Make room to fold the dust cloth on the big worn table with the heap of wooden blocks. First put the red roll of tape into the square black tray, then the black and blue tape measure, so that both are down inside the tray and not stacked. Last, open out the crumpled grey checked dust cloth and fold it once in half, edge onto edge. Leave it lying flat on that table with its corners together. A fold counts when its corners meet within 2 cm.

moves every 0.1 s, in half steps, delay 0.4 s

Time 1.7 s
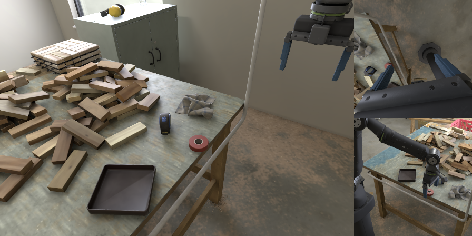C537 R582561378500600500580500440110

hold
R489506500500504500500
R473516502500512500497
R448532506500522500500
R427546508500530500494
R410554511500538500500
R404558512500542500497
R399560512501542501500
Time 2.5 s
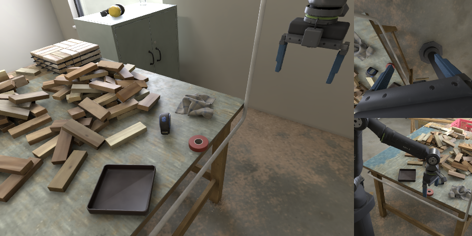C537 R576565379500600500575500434110

R399562512501542501500
R400560510500542500500
R401560512500542500495
R399562512501544501500
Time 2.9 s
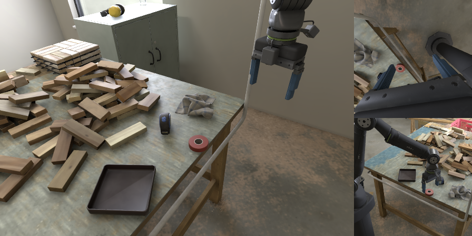C537 R556577381500600500552500415101

R401560512501542501500
R406566510500540503500
R418574511500536503500
R438580508501526501500
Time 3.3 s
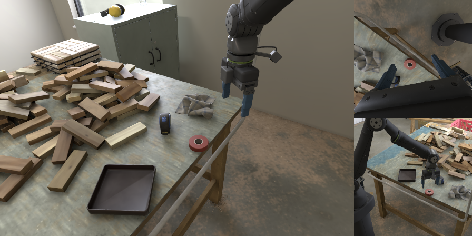C537 R535590384501600500523500403096

R461580504500516500497
R480572501500510500497
R493554502501504501497
R499536501501500501497
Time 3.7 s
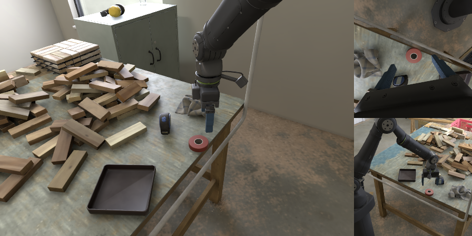C537 R519603386500600500499500400096

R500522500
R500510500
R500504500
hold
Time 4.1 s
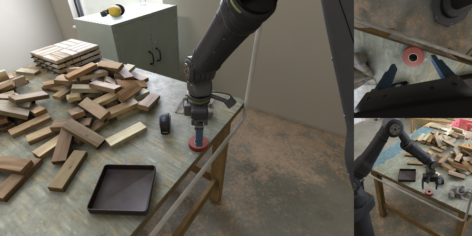C537 R515617386500600500493500400093

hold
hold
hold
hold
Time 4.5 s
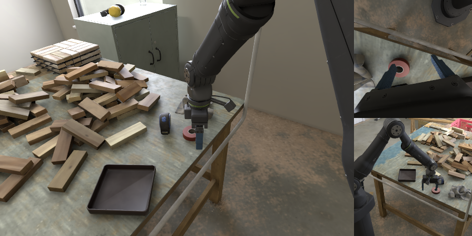C537 R515620386500600500494500400093

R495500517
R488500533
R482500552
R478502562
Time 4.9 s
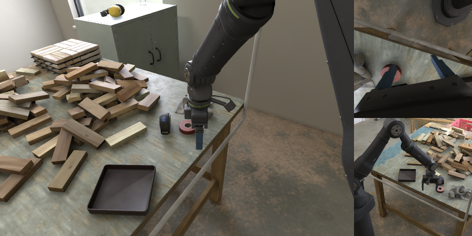C537 R515620386500600500494500400093

R482520552
R488534533
R495536517
R497530506
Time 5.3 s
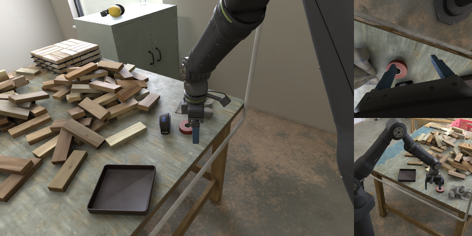C537 R511620396500600500494500400093

R501526496497500500460
R503526491494500500460
R503524491493500499460
hold
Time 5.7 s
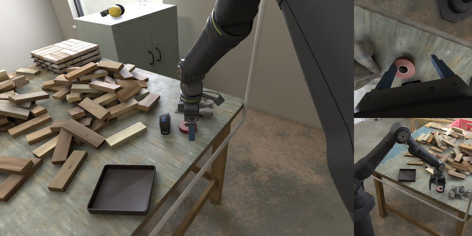C537 R509624401500600502493502400093

R502524489490500499480
hold
hold
R504526490492500500500
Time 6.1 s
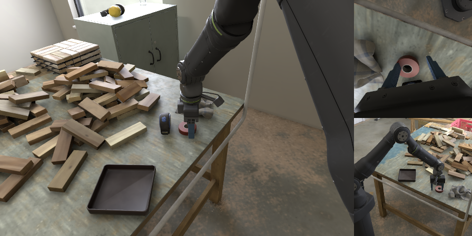C537 R509624402500600504494504400059

hold
hold
hold
hold
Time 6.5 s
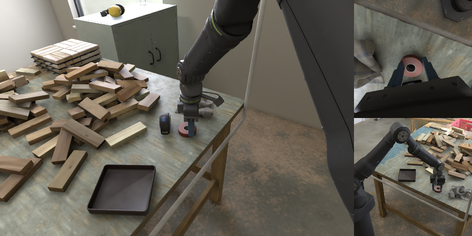C537 R509624402500600504493504400050

R504510490492500500520
R503494491492500500540
R500478497493500499540
R493470507496500499540
R484494518497500500540
R478524523
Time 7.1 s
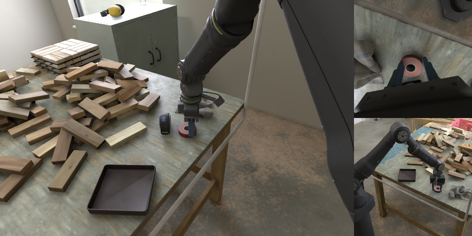C537 R510624401500600502493502400050

R483536515500500500500
R493532504
R499520501
hold
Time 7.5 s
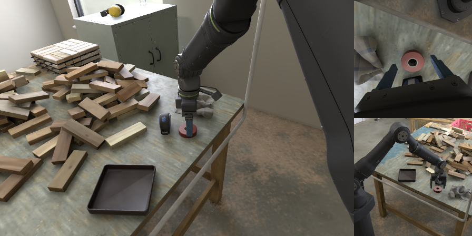C537 R507622403500600500493500400089

hold
R501500499500500500460
R501500499500500500460
R500500500500500500460
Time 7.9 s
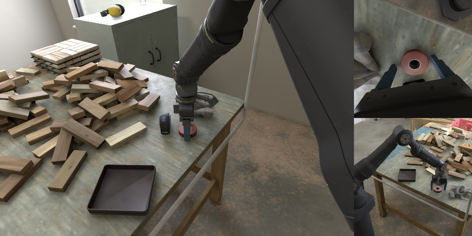C537 R506627405500600500493500400093

hold
R500500500500500500467
hold
hold
hold
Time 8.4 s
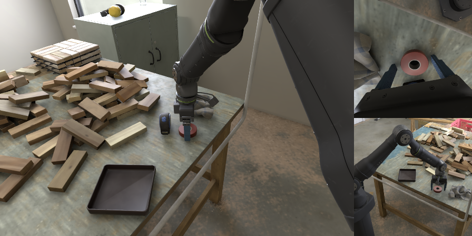C537 R506627405500600500493500400072

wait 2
R500476500
R500450500
R500422500
R496404496
R479398478
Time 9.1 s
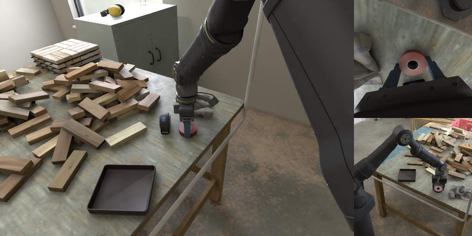C537 R506627405500600500493500400066

R460414455
R440446427
R426480412
R416496402
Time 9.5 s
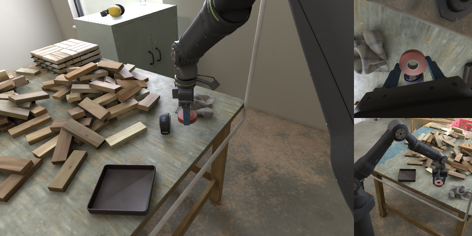C537 R504607403500600500493500400066

R416500402
R415500398
R419500402
R416500402
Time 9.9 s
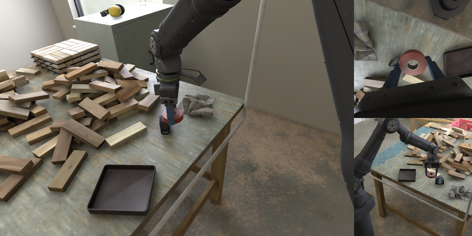C537 R489600385500600500493500400066

R418500404
R418506404
R423518409
R441544431
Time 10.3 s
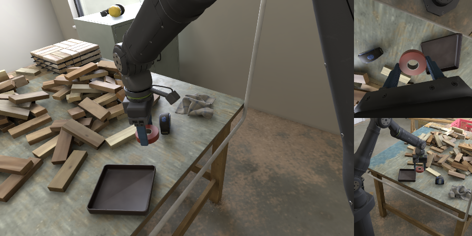C537 R473600366500600500493500400066

R462568456
R482568481
R496552493
R500536500
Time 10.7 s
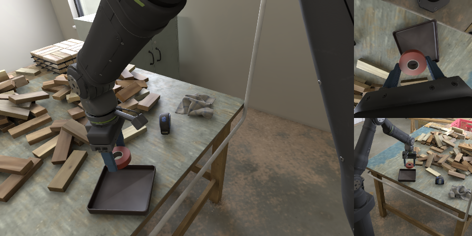C537 R456602347500600500494500400066

R500520500
R500508500
hold
hold
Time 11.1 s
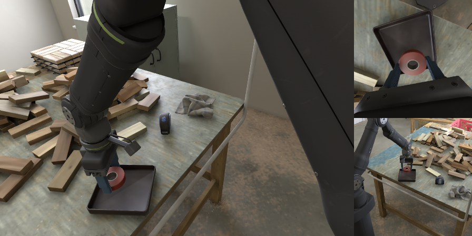C537 R453615342500600500494500400066

R496518504500502500500
R493538507
R495544506
R499538501
R500524500
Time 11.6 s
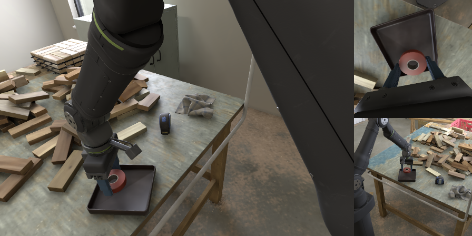C537 R453617342500600500493500400066

hold
hold
R500500500500500500516
hold
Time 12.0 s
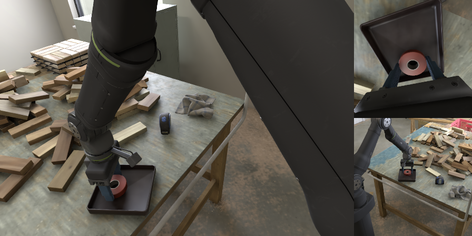C537 R452626343500600500493500400066

hold
hold
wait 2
R500488500
R500468500
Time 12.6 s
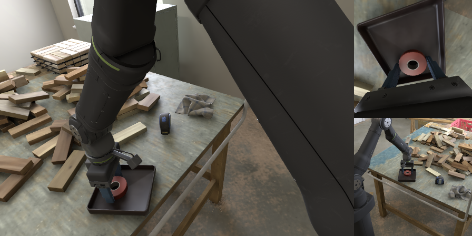C537 R452626344500600500493500400080

R501440501
R503412506500496500500
R512410525500482500497
R527422556500460500500
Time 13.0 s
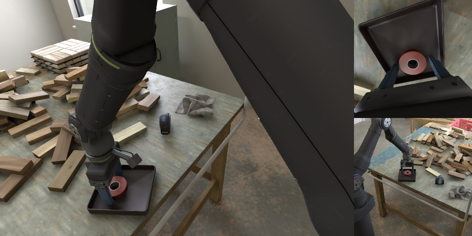C537 R452623343500600500493500400082

R542450584500442500500
R551474600500430500500
R554492606500424500496
R557496611501420499500
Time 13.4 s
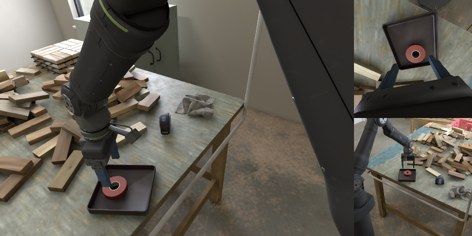C537 R455606349500600500507500400082

R557496611501420499500
R557496609501422499500
R557496606500424500495
R556496607500424500500
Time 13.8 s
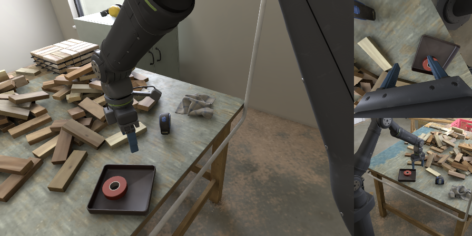C537 R466602372500600500558500419075

R550500599500428500500
R541504582501440499500
R530516558503456500500
R518530533501474501500
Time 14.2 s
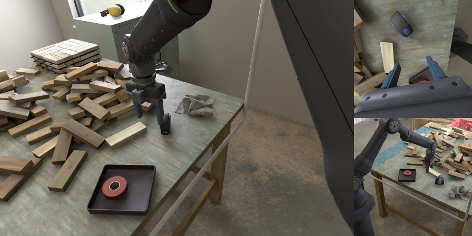C537 R477601392500600499590500457070

R509534517500488500500
R503526506
R499512501
R500504500
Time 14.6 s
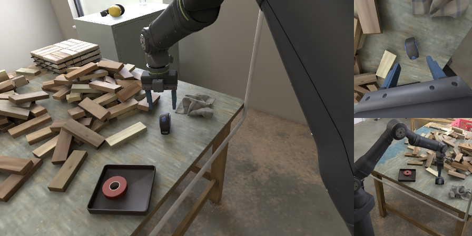C537 R486604408500600500600500497070

hold
hold
hold
R497516503500504500500
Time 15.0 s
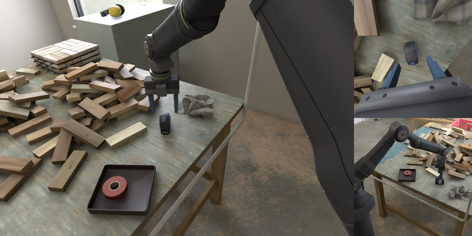C537 R486608409500600500600500498070

R496534507500508500500
R497550506500506500500
R500554503
R501550501
R500532500
R500516500
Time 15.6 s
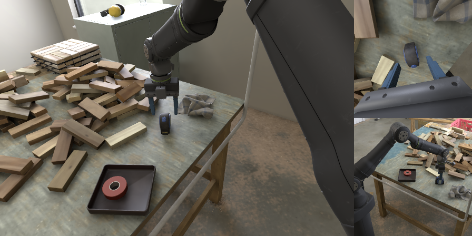C537 R486612410500600500600500495070

hold
hold
R500500500500500500460
R500500500500500500460
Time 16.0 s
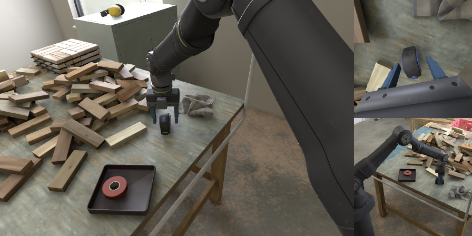C537 R486621410500600500600500494070

R500500500500500500460
R500500500500500500460
R500500500500500500460
R500500500500500500490
R500500500500500500490
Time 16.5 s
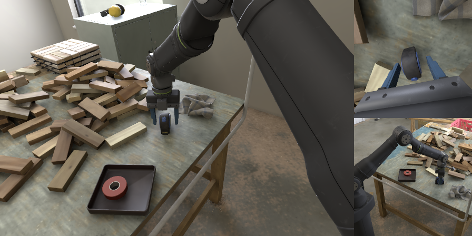C537 R486622410500600500600500494066

R500500500500500500490
hold
hold
hold
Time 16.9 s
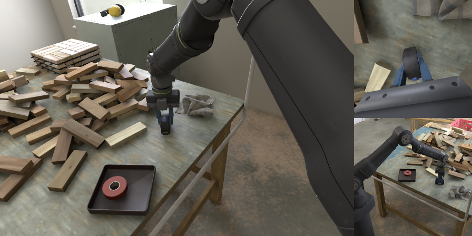C537 R486622410500600500600500494032

hold
R500478500
R498454496
R494426480
R489418457
R481434424500502500500
R475468397
R469488381
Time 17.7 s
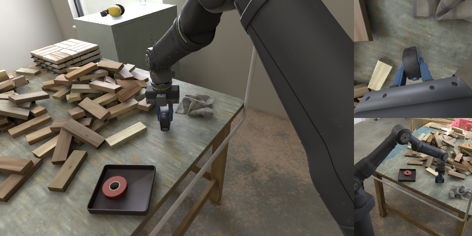C537 R485614409500600500600500495032

R469496378
R469498381
R469498381
R469498381500502500500
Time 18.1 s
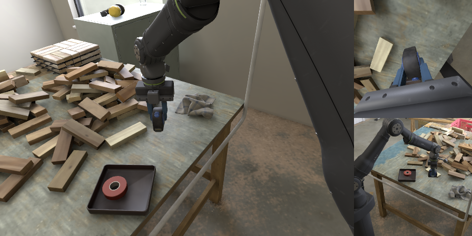C537 R480605388500600500600500494032

R469500384
R474502396
R477506410
R485518442
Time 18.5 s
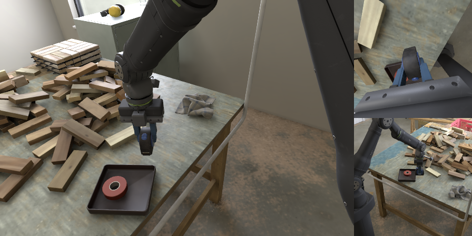C537 R473605363500600501600500493032

R492528468
R498526487
R500516497
R499508501
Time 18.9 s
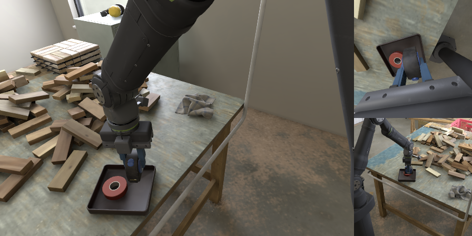C537 R469607344500600501600500493032

hold
R500498500
hold
R501500501
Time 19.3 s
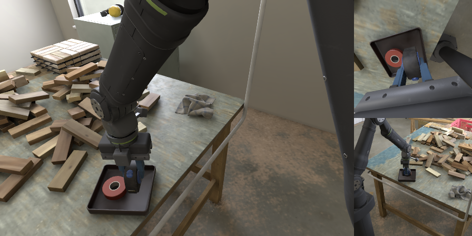C537 R468611342500600500600500493032

R503510506
R506522508500498500500
R504532507
R502534504
R501530501
R500522500
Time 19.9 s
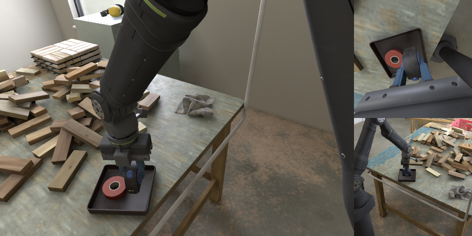C537 R469613343500600500600500493032

R500512500
hold
hold
hold
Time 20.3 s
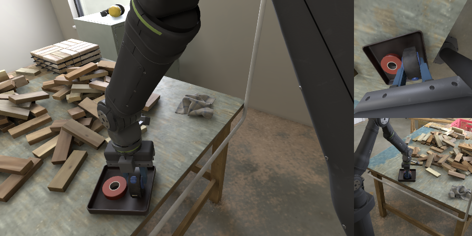C537 R469619344500600500600500494032

R500500500500498500521
hold
R500500500500500500500
hold
hold
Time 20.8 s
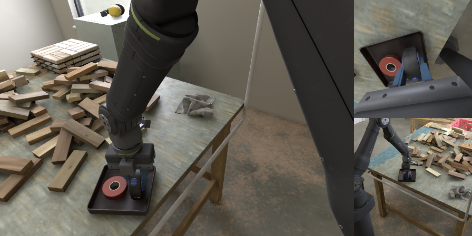C537 R469621344500600500600500494032

hold
R500488500
R501468501
R505442510500496500500
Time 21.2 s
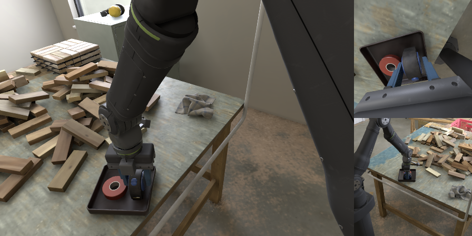C537 R469621344500600500600500494053

R511418527500490500500
R520418552500482500503
R531438581500474500500
R540464601499466499505
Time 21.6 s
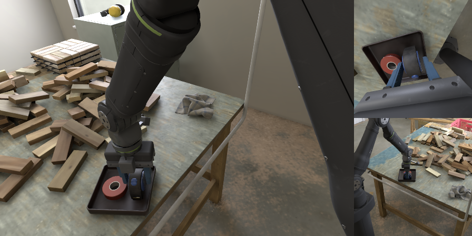C537 R469616344500600500600500495053

R546482612499462499500
R546494615500460500503
R545496613501460501500
R545496613501460499503
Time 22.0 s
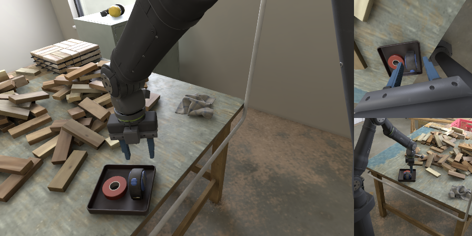C537 R474601357500600500599500510053

R545494616501460499500
R543496612501462499503
R546496615500462500500
R545496616500460500500
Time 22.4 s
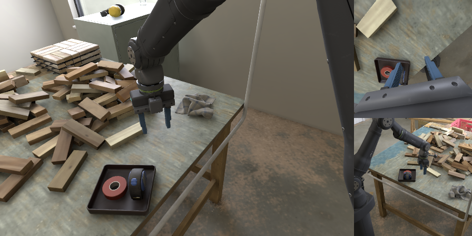C537 R484599382499600500592501539064

R546494615503460500500
R545494613503462500505
R546496615500460500500
R540496606500462500500
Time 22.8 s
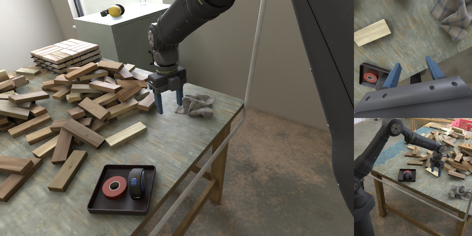C537 R494598406500600499577501564067

R537496595503468500500
R529496577503474500503
R525498559500480500500
R515498539500486500500
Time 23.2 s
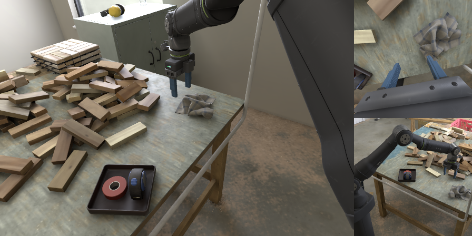C537 R503597428500600499558501581072

R508500524503492500500
R503500511
R502500504
R501500501500500500500
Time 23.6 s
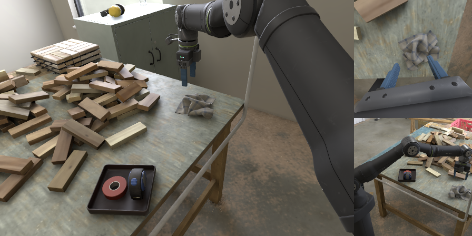C537 R510596446500600499539501592075

hold
R500500500
R496508502
R493524507500504503500
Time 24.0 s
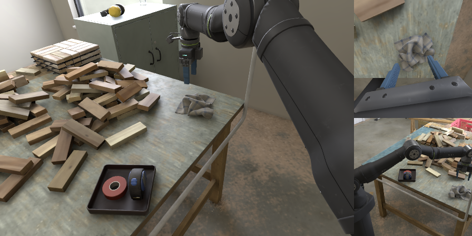C537 R511596448500600500537500593075

R488546513502508507503
R482566519505510510500
R478582521505512510504
R479588522505512510500
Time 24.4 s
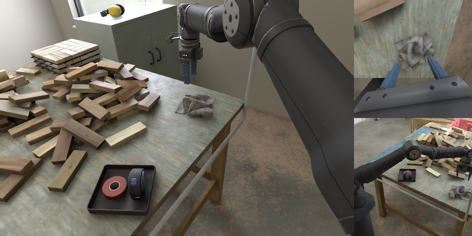C537 R511597448500600500537500593075

R485584516504508507500
R492574509
R497554503
R500538500
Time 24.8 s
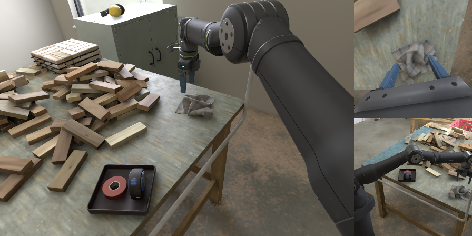C537 R507610452494600503544500590079

R500522500
R500512500
R501506499500500500516
hold
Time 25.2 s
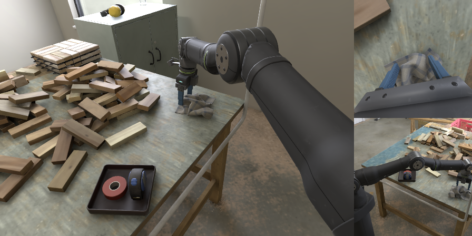C537 R505625454491600505547500588079

hold
hold
R500506500
hold
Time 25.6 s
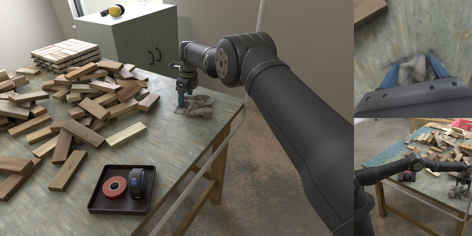C537 R505628454491599505547500588079

hold
hold
R500506500500500500515
hold
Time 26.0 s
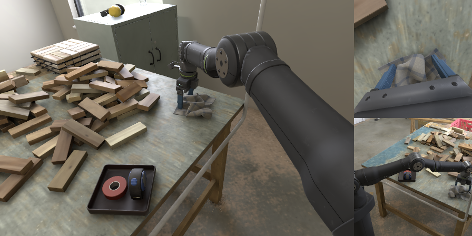C537 R505628454491599505547500588094

hold
hold
hold
hold
R500490500
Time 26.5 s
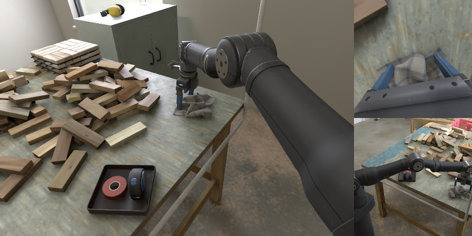C537 R505628454491599504547500588109

R500468500500500500497
R500440500
R500422497500500497487
R498422493498500496500
R497434492497500494491
R497450492496500493500
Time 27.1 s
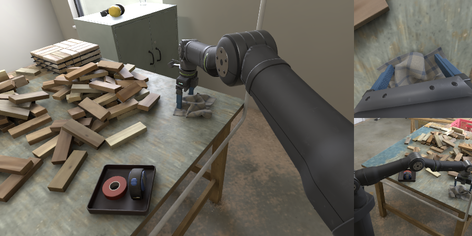C537 R505623454491599505547500588109

R496464493497500494500
R497478494498500496500
R498486496
R499494499499500499500
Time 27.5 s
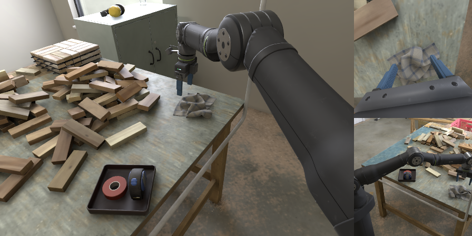C537 R505608453494600503547500588087

R500498500499500499497
hold
R500500500
hold
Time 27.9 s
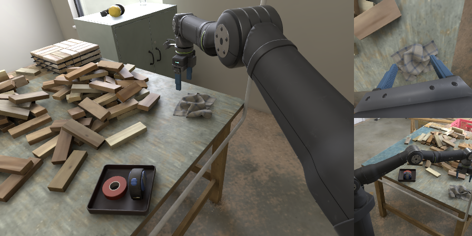C537 R504604452497600502547500588087

hold
hold
hold
R499518501502506504495
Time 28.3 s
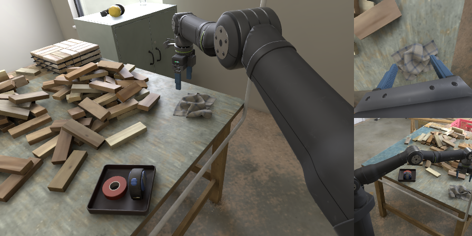C537 R504603452497600502547500588085

R499540504503512506489
R500564508504516507500
R499580510506518508500
R499582507
R499568501503504503500
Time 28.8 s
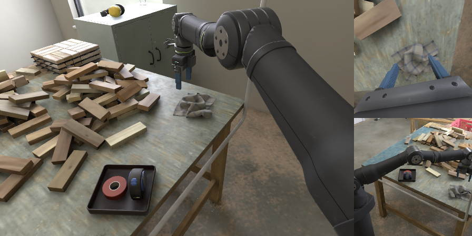C537 R504606452495600502549500587073

R500550500
R500534500
R500518500
R500508500
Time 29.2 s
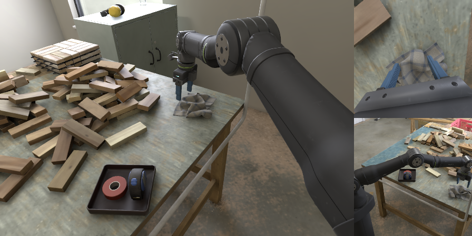C537 R504622453492600506557500582073

hold
hold
hold
R505508483495500490508
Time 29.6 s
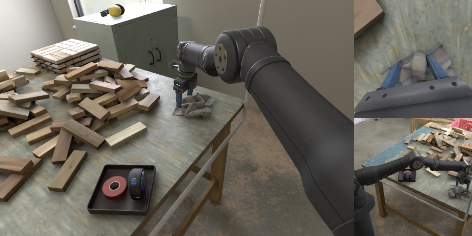C537 R504627453491599506558500582073

R513508463490502485523
R522508447491502486500
R533508435495500490535
R539508429498500496500
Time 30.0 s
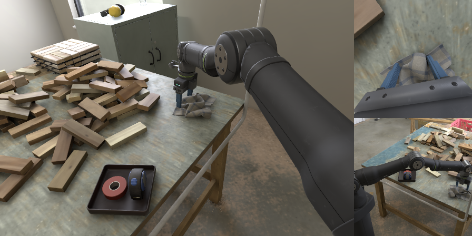C537 R504628452493600504558500582073

R545508432500502497520
R550508435
R553506437
R556508440
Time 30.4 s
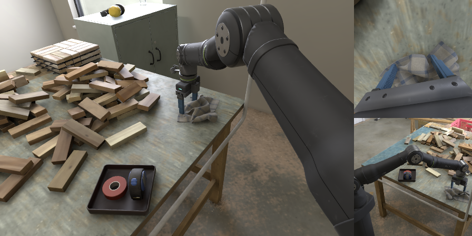C537 R510628440499600500558501581109

R558508442
R560508444
R562508448501502499500
R551508457
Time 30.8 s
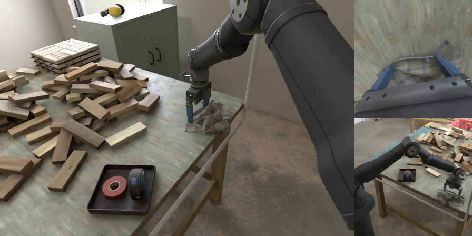C537 R521628427499600500559501581110

R539506470
R522508482
R507508496
R486508509
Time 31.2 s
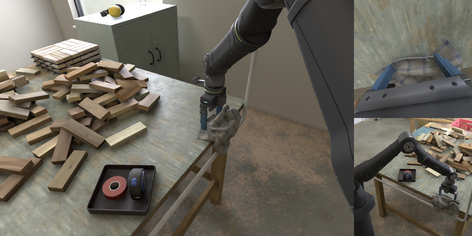C537 R531628418499600500560501580110

R468506522
R450506536
R439506544503500500500
R435506549
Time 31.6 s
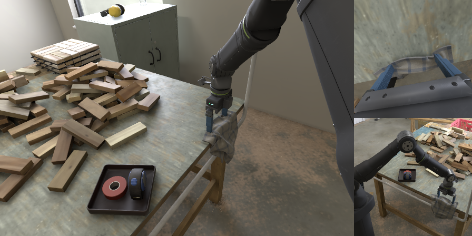C537 R534628416499600500560501580110

R434508550
R431506550501500501500
R432506549
R434506550504500501500
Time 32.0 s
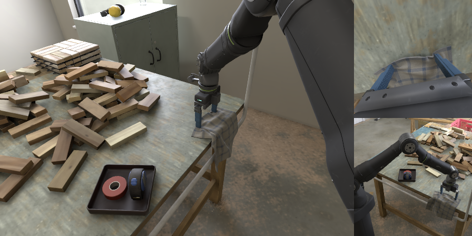C537 R524628423499600500560501580110

R432506549
R431508550
R435508549
R446506540503500500500
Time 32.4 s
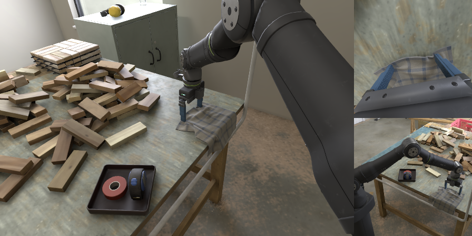C537 R508628435498600501560501580110

R463504528504500501500
R478486515
R492460506
R503426500
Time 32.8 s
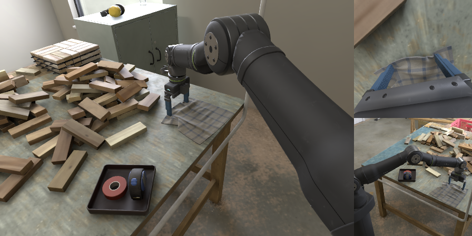C537 R496628444498600501560501580110

R514406491500500500500
R533398476499500499500
R550406464497500497500
R555418459497500497500
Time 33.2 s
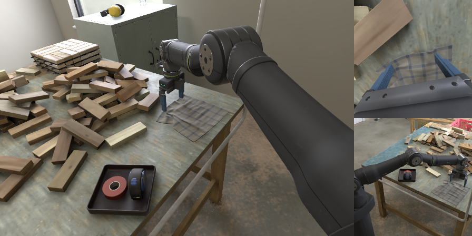C537 R492620446497600502560500580110

R553434462497500497500
R543452469
R530464476
R519478485499500499500
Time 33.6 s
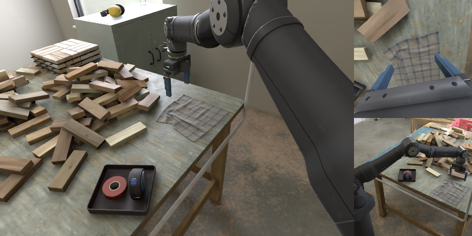C537 R500602441498600501560500580110

R512488493
hold
hold
hold
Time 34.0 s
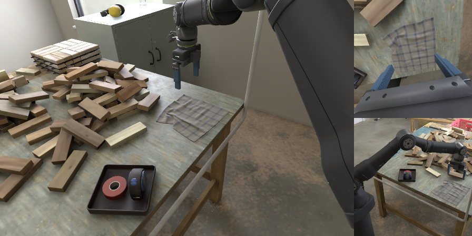C537 R508592435499600500560500580110

hold
R494510492499518499495
R487520485499538499486
R481532477500556500500
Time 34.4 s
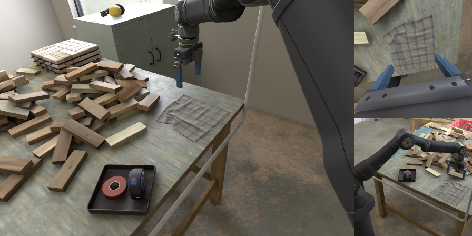C537 R509591434499600500560500580110

R479538472500568500485
R475542468500576500500
R475544468500578500490
R475542468500578500500
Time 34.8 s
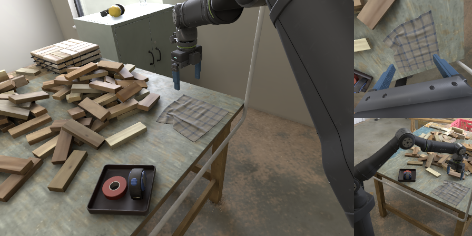C537 R507595431500600500578500563096

R475542468500578500491
R475542468500578500500
R476544470500578500491
R476546470500576500500
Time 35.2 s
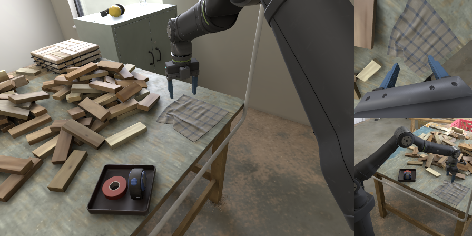C537 R502604424500600500599500511077

R478552471500572500500
R485560481500548500500
R493564490500524500500
R497552497
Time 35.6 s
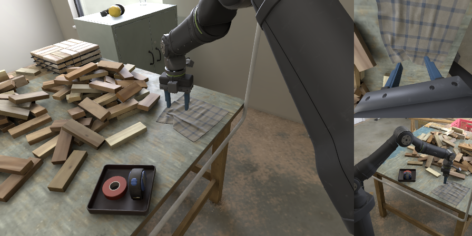C537 R496614418500600500589500455059

R499534499501502501500
R500518500
R500508500500500500510
R494506497499496499500
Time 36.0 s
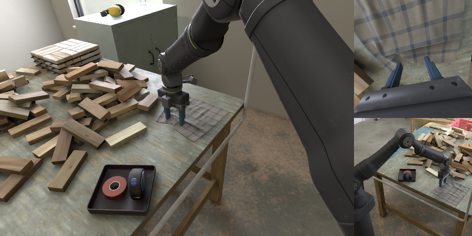C537 R494625415500600499576499435059

R490506496500494500520
R486506495500494500500
R486506495500494500510
R486506495500494500500
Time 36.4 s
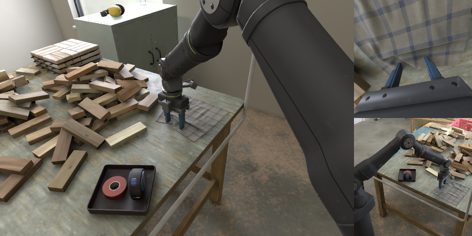C537 R493628415500600500576500436062

R487506493500494500510
R486506495500494500500
R487506496500494500500
R491506497
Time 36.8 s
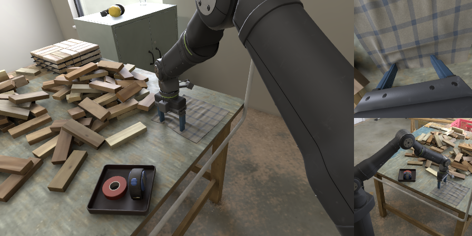C537 R491628414500600500579500439089

R497504497
R499484499
R500460500500498500500
R504426504500490500500
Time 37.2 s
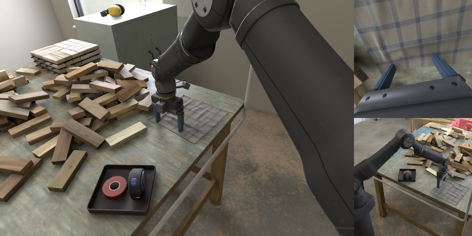C537 R488628413500600500581500442099

R512410511500476500503
R521416522500452500500
R529440533499430499505
R534454537499420499500
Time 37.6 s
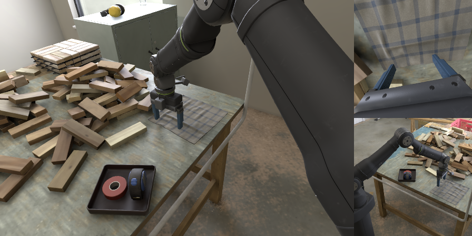C537 R488620413500600500583500444099

R535462538500418500507
R534468537500420500500
R537468537500418500500
R532468536500420500500
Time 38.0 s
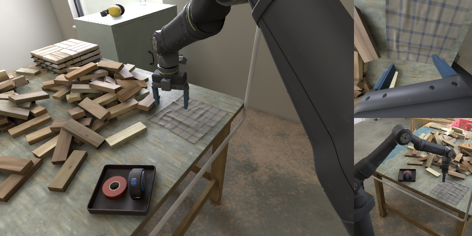C537 R493606419500600500598500480104

R532468536500424500503
R526476527500438500500
R519484518500454500500
R513490512500470500500
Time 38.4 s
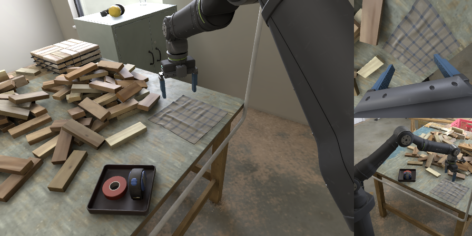C537 R500599426500600500592500538106

R507494510500484500500
R502496504501494499500
hold
R499500499500500500500
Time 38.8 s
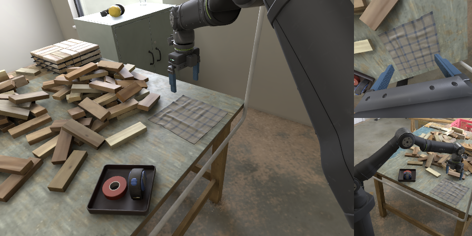C537 R506594432500600500567500574109

hold
R501502501500500500489
R512514511
R523528519500500500467
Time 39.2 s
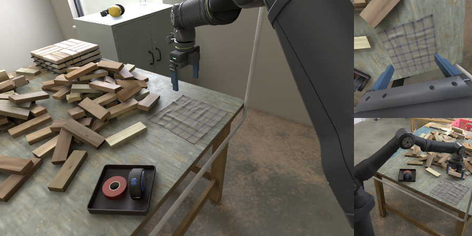C537 R506593433500600500565500576109

R536544531
R545554540500500500464
R548562542
R547562544500498500478
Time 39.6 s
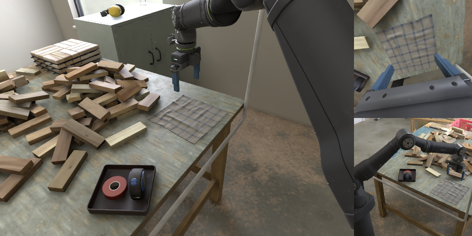C537 R509597435500600500565500576090

R547562544
R547566541500500500496
R531568526
R515570514
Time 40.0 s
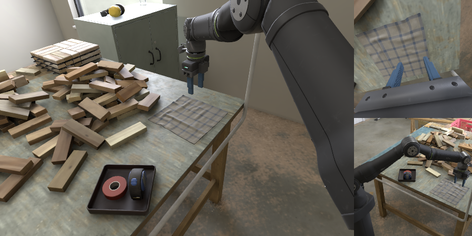C537 R518609443500600500564500576034

R504552504
R501536501
R500518500
hold
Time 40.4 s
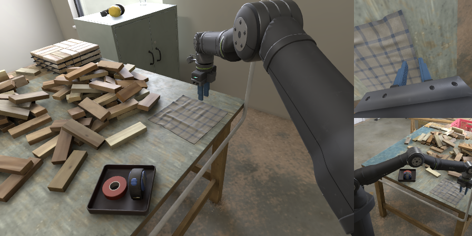C537 R525623449500600499564501576030

R500504500
R500504500501500499470
hold
hold
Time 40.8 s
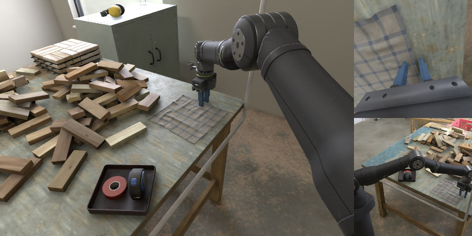C537 R525628450500600500564500576030

hold
hold
hold
R499502499
R494486492
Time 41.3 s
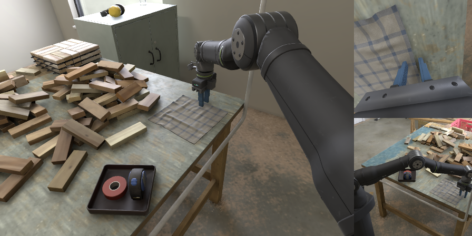C537 R525628450500600500564500576022

R490468488
R490458488
R491464489
R494476492
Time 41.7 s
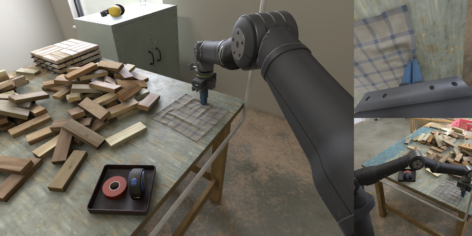C537 R525627449500600500564500576002

hold
hold
hold
hold
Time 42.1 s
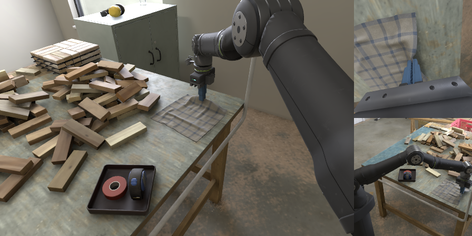C537 R523620447500600500564499576002

R487486485
R472472468
R456462450
R448468438
R438480426
R437502424
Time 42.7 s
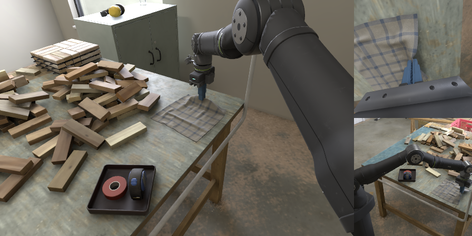C537 R521618444500600500565500576002

R441522428
R447530434499500501500
R456532448
R469528463
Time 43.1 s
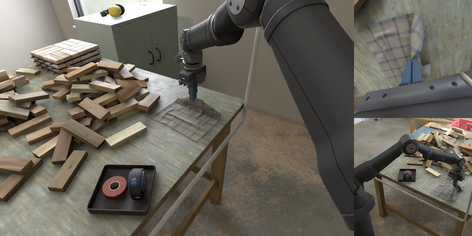C537 R511613433501600501565499576002

R482520478
R488512486
hold
R499502499
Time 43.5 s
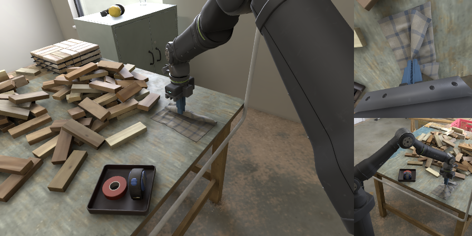C537 R500618419500600500564500576002

R500500500
hold
R499500499
R494510492
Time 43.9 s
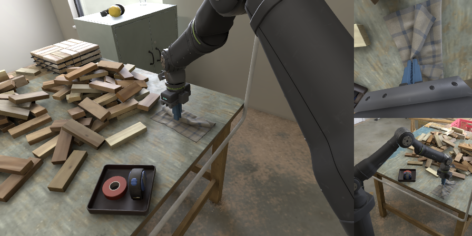C537 R497621416500600500564500576002

R490520485500502500500
R490526485
R491524489500502500524
R496516493
hold
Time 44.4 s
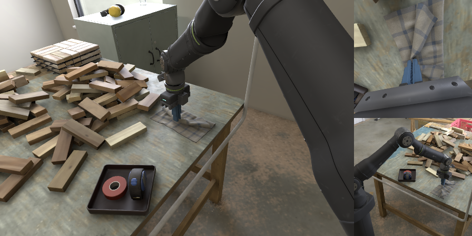C537 R496622414500600500565500576002

hold
hold
hold
R500496500
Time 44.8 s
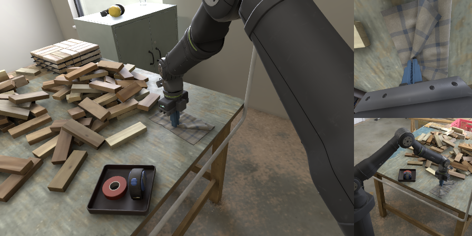C537 R495627412500600500566500575012

R500480500
R499458501500496500504
R499436504500480500500
R499426507500462500511
R499436510500442500500
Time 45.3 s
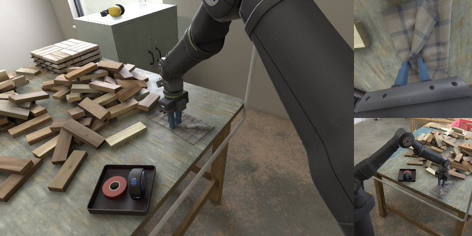C537 R495626412500600500566500575026

R496458513500428500511
R495470514500422500500
R496474513500426500504
R496478510500438500500
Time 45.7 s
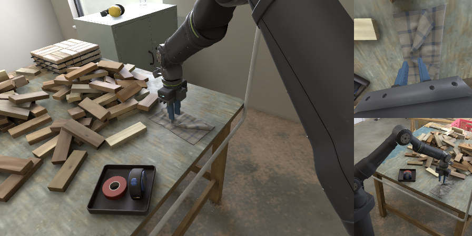C537 R494612413500600500550500587037

R497482509500452500500
R497488506500466500500
R500494503500482500500
R499498501500492500500
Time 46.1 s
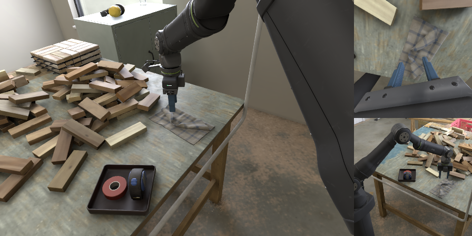C537 R494606416500600500497500600049

hold
hold
hold
R513516507499502499490
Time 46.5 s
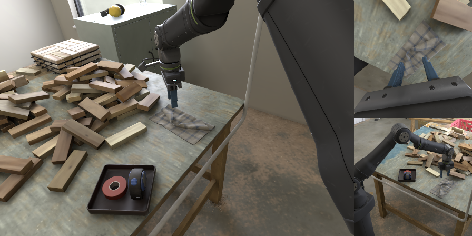C537 R493604417500600500477500597049

R529536513499504499468
R545558520496504499500
R550568522496504499464
R539578520
R520574511
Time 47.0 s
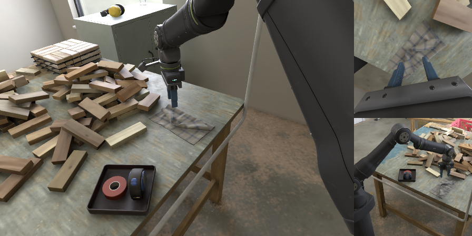C537 R495606418500600499476501597049

R507558504500500500500
R501536501
R500520500
R500508497500500500519
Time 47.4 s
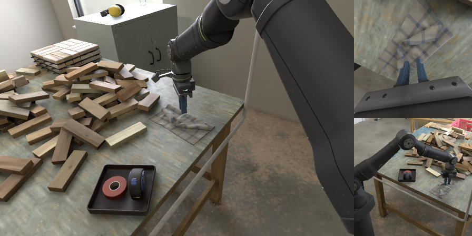C537 R503621422501600497478503598013

R504502487
R506502476500500500539
R508502471
R507502469499500499540
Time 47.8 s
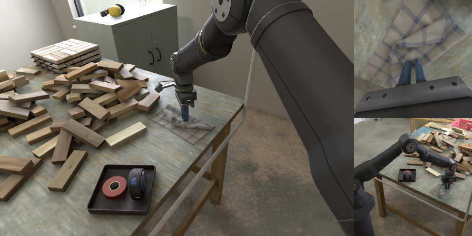C537 R504628423501600497478503598013

R507502469499500499526
R507502469497500500527
R507502469
R507502469500500500517
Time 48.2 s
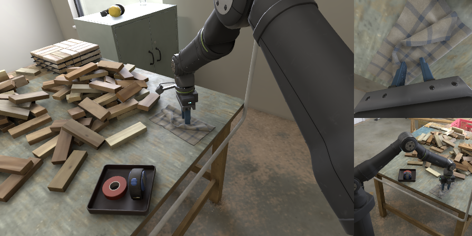C537 R505628418501600497478503598058

R507502469
R508502474
R505502483
hold
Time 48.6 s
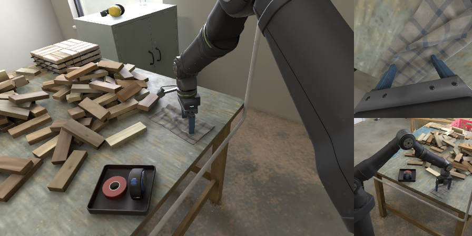C537 R507627412500600497478503598103

hold
hold
R500480500
R499458501497496500481
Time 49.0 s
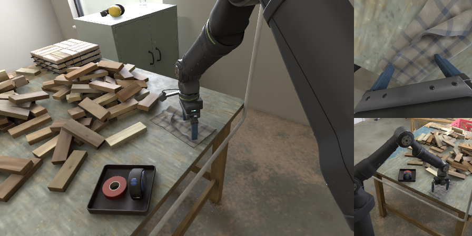C537 R508627407500600498478502598110

R493444510500474500500
R491450519503450500460
R485468525504432501460
R485492527503424503460
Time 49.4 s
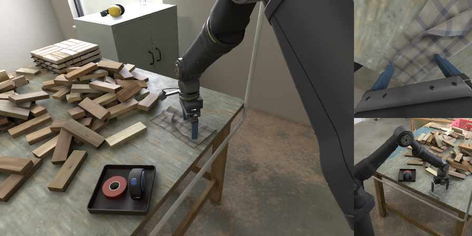C537 R508625407501600497478503598110

R484504529503420503469
R484504529503420503460
R483502530502418504460
R485508527502424504460
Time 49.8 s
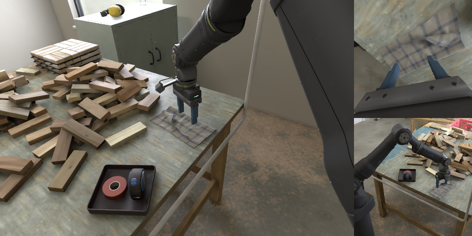C537 R505616412500600500436500577070

R489530520503442503464
R492552512501464501500
R496550507501482501500
R499536501
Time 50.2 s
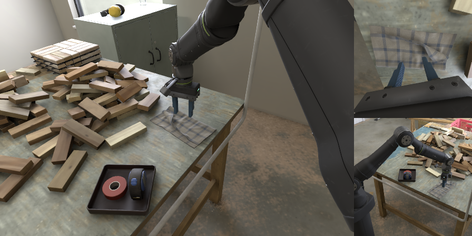C537 R502617418498600500404498529029

R500520500500500500500
R499510499500500500520
R492504500500500500500
R482502502500500500539
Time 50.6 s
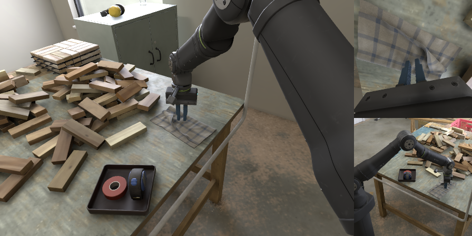C537 R501626420497600501401497512013

R476502502
R477502501499502501534
R476502502
R477504504500500500520
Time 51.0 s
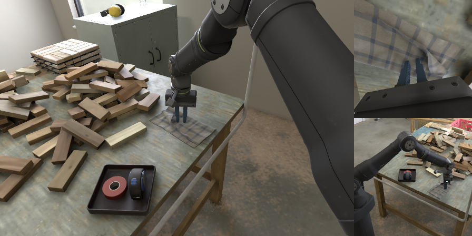C537 R499628420497600501401497512038

R476502502
R477502501500500500518
R476502502
R479502502
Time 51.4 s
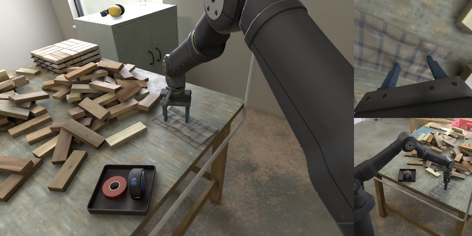C537 R494627421497600500401497512092

hold
R494502500
hold
hold
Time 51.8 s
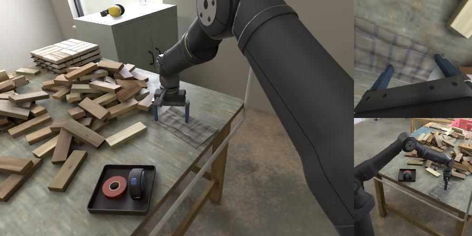C537 R489627421498600500401497512110

R501482499
R501456499
R504426496
R510406490
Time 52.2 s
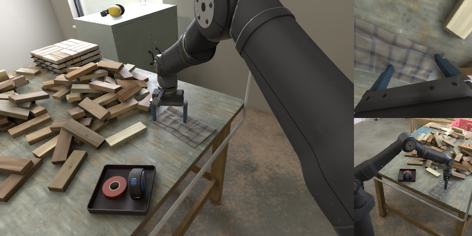C537 R489627421497600500401497512110

R523396475
R536402462500500497500
R540414458498500496500
R535428459
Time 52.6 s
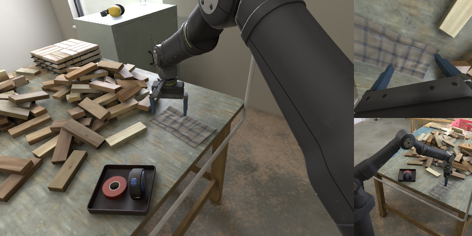C537 R490614420497600501401497512110

R530446468498500496500
R522462477
R514476485
R507484493
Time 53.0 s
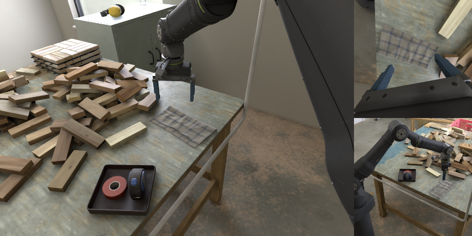C537 R497595412498600501401498512110

hold
R501500499
hold
hold
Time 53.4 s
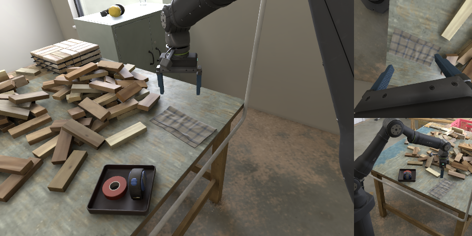C537 R501589408500600500401500512110

R497510500500522500492
R496522499500548500480
R494532500500568500500
R493534499500578500468
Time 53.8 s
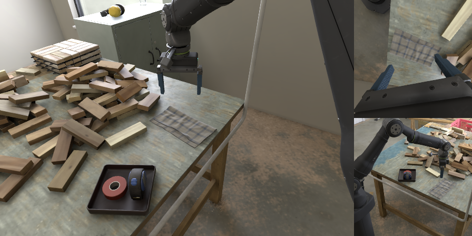C537 R501589408500600500401500512110

R493538499500584500500
R494538497500586500475
R494538497500584500500
R491538497500584500488
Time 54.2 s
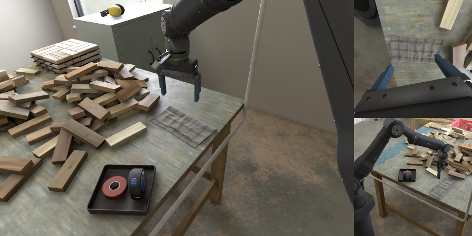C537 R500594408500600500416500554091

R491538497500584500500
R493540499500586500488
R493536499500584500500
R493538499500584500488
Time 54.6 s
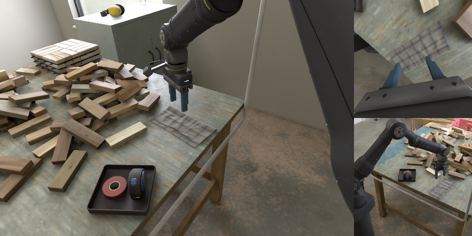C537 R498603407500600500464500593054

R493538499500586500500
R494540497500580500496
R496552499500564500500
R499562499500542500500
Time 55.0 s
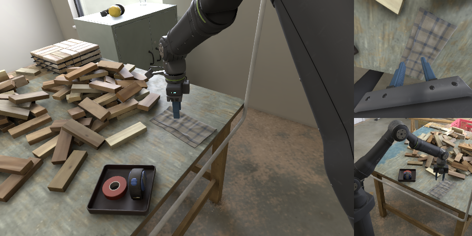C537 R497610407500600500519500598032

R500556500500520500500
R500538500
R500520500
R500510500501500501474
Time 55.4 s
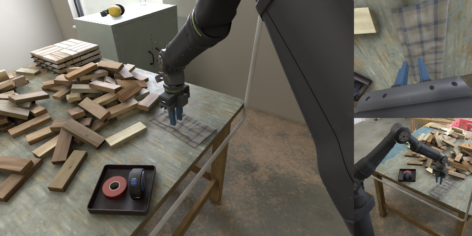C537 R496622407500600499567500574026

hold
hold
hold
hold
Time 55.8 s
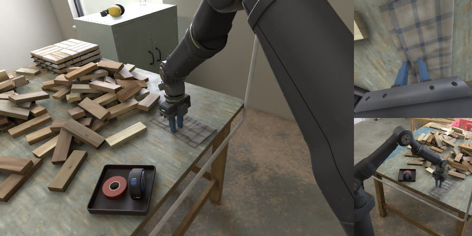C537 R496627407500600500569500572026

hold
R500496500
R501480501
R503462503
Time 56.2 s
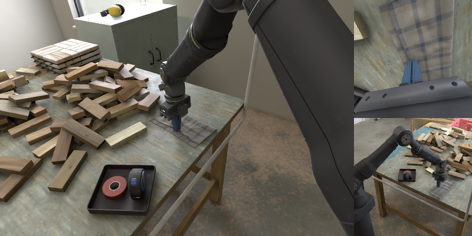C537 R496627407500600500569500572001

R497458497
R490464490
R488478486
R491490489
R494498495
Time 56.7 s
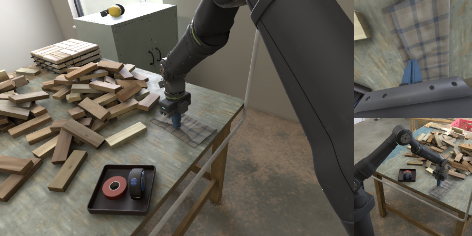C537 R496622407500600500569500572001

hold
hold
hold
R490510499
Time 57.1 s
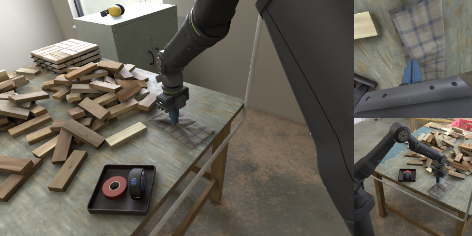C537 R494618405500600500569500572001

R480520498
R479528494
R486528492
R491530495
R496528496500500500518
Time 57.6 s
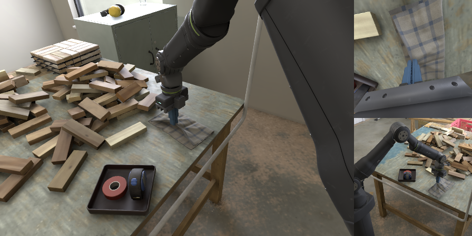C537 R492619405500600500569500572001

R499516499
R499506499
hold
hold
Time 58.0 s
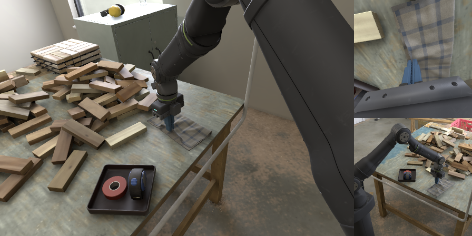C537 R490626403500600500569500572001

hold
hold
hold
R500480500
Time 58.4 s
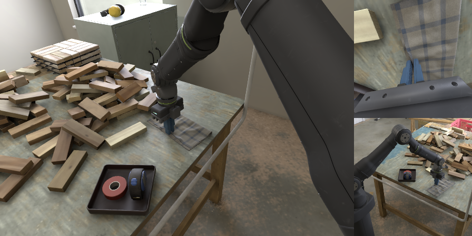C537 R489627403500600500569500572019

R501458501500500500508
R502432504
R503416511499500499529
R505412521
R508424527500500500532
R508436529
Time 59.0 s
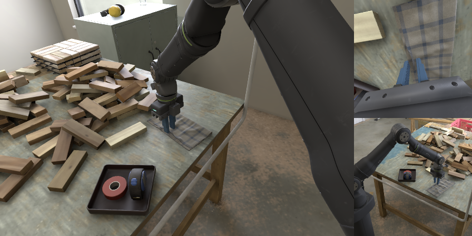C537 R489623403500600500569500572019

R508448529500500500522
R508452532
R508452532500500500515
R508458527
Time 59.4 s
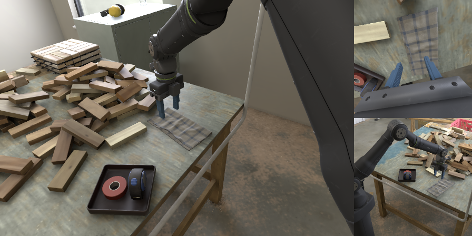C537 R490605407500600500569500572069

R506466520500500500504
R503476514
R502486510
hold
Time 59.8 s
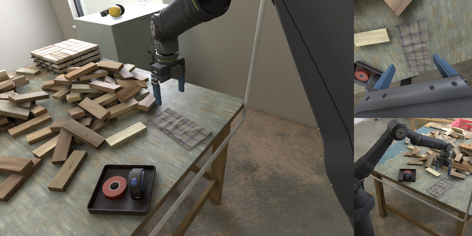C537 R492593414500600500569500572106

hold
hold
R500500500
hold
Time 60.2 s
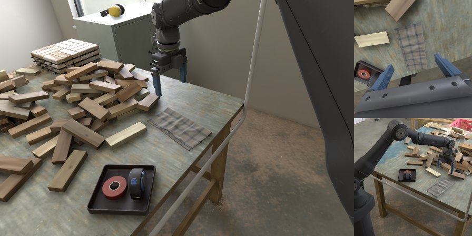C537 R493589417500600500569500572110

hold
hold
hold
hold
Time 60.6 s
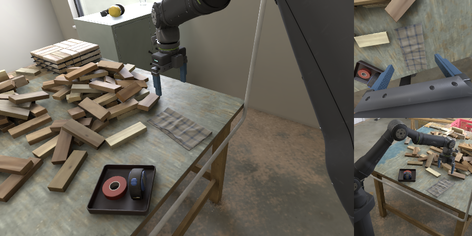C537 R493589417500600500569500572110

hold
hold
hold
hold
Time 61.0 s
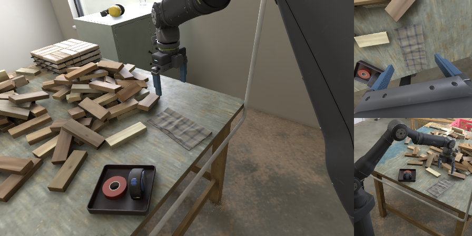C537 R493588417500600500569500572110

done
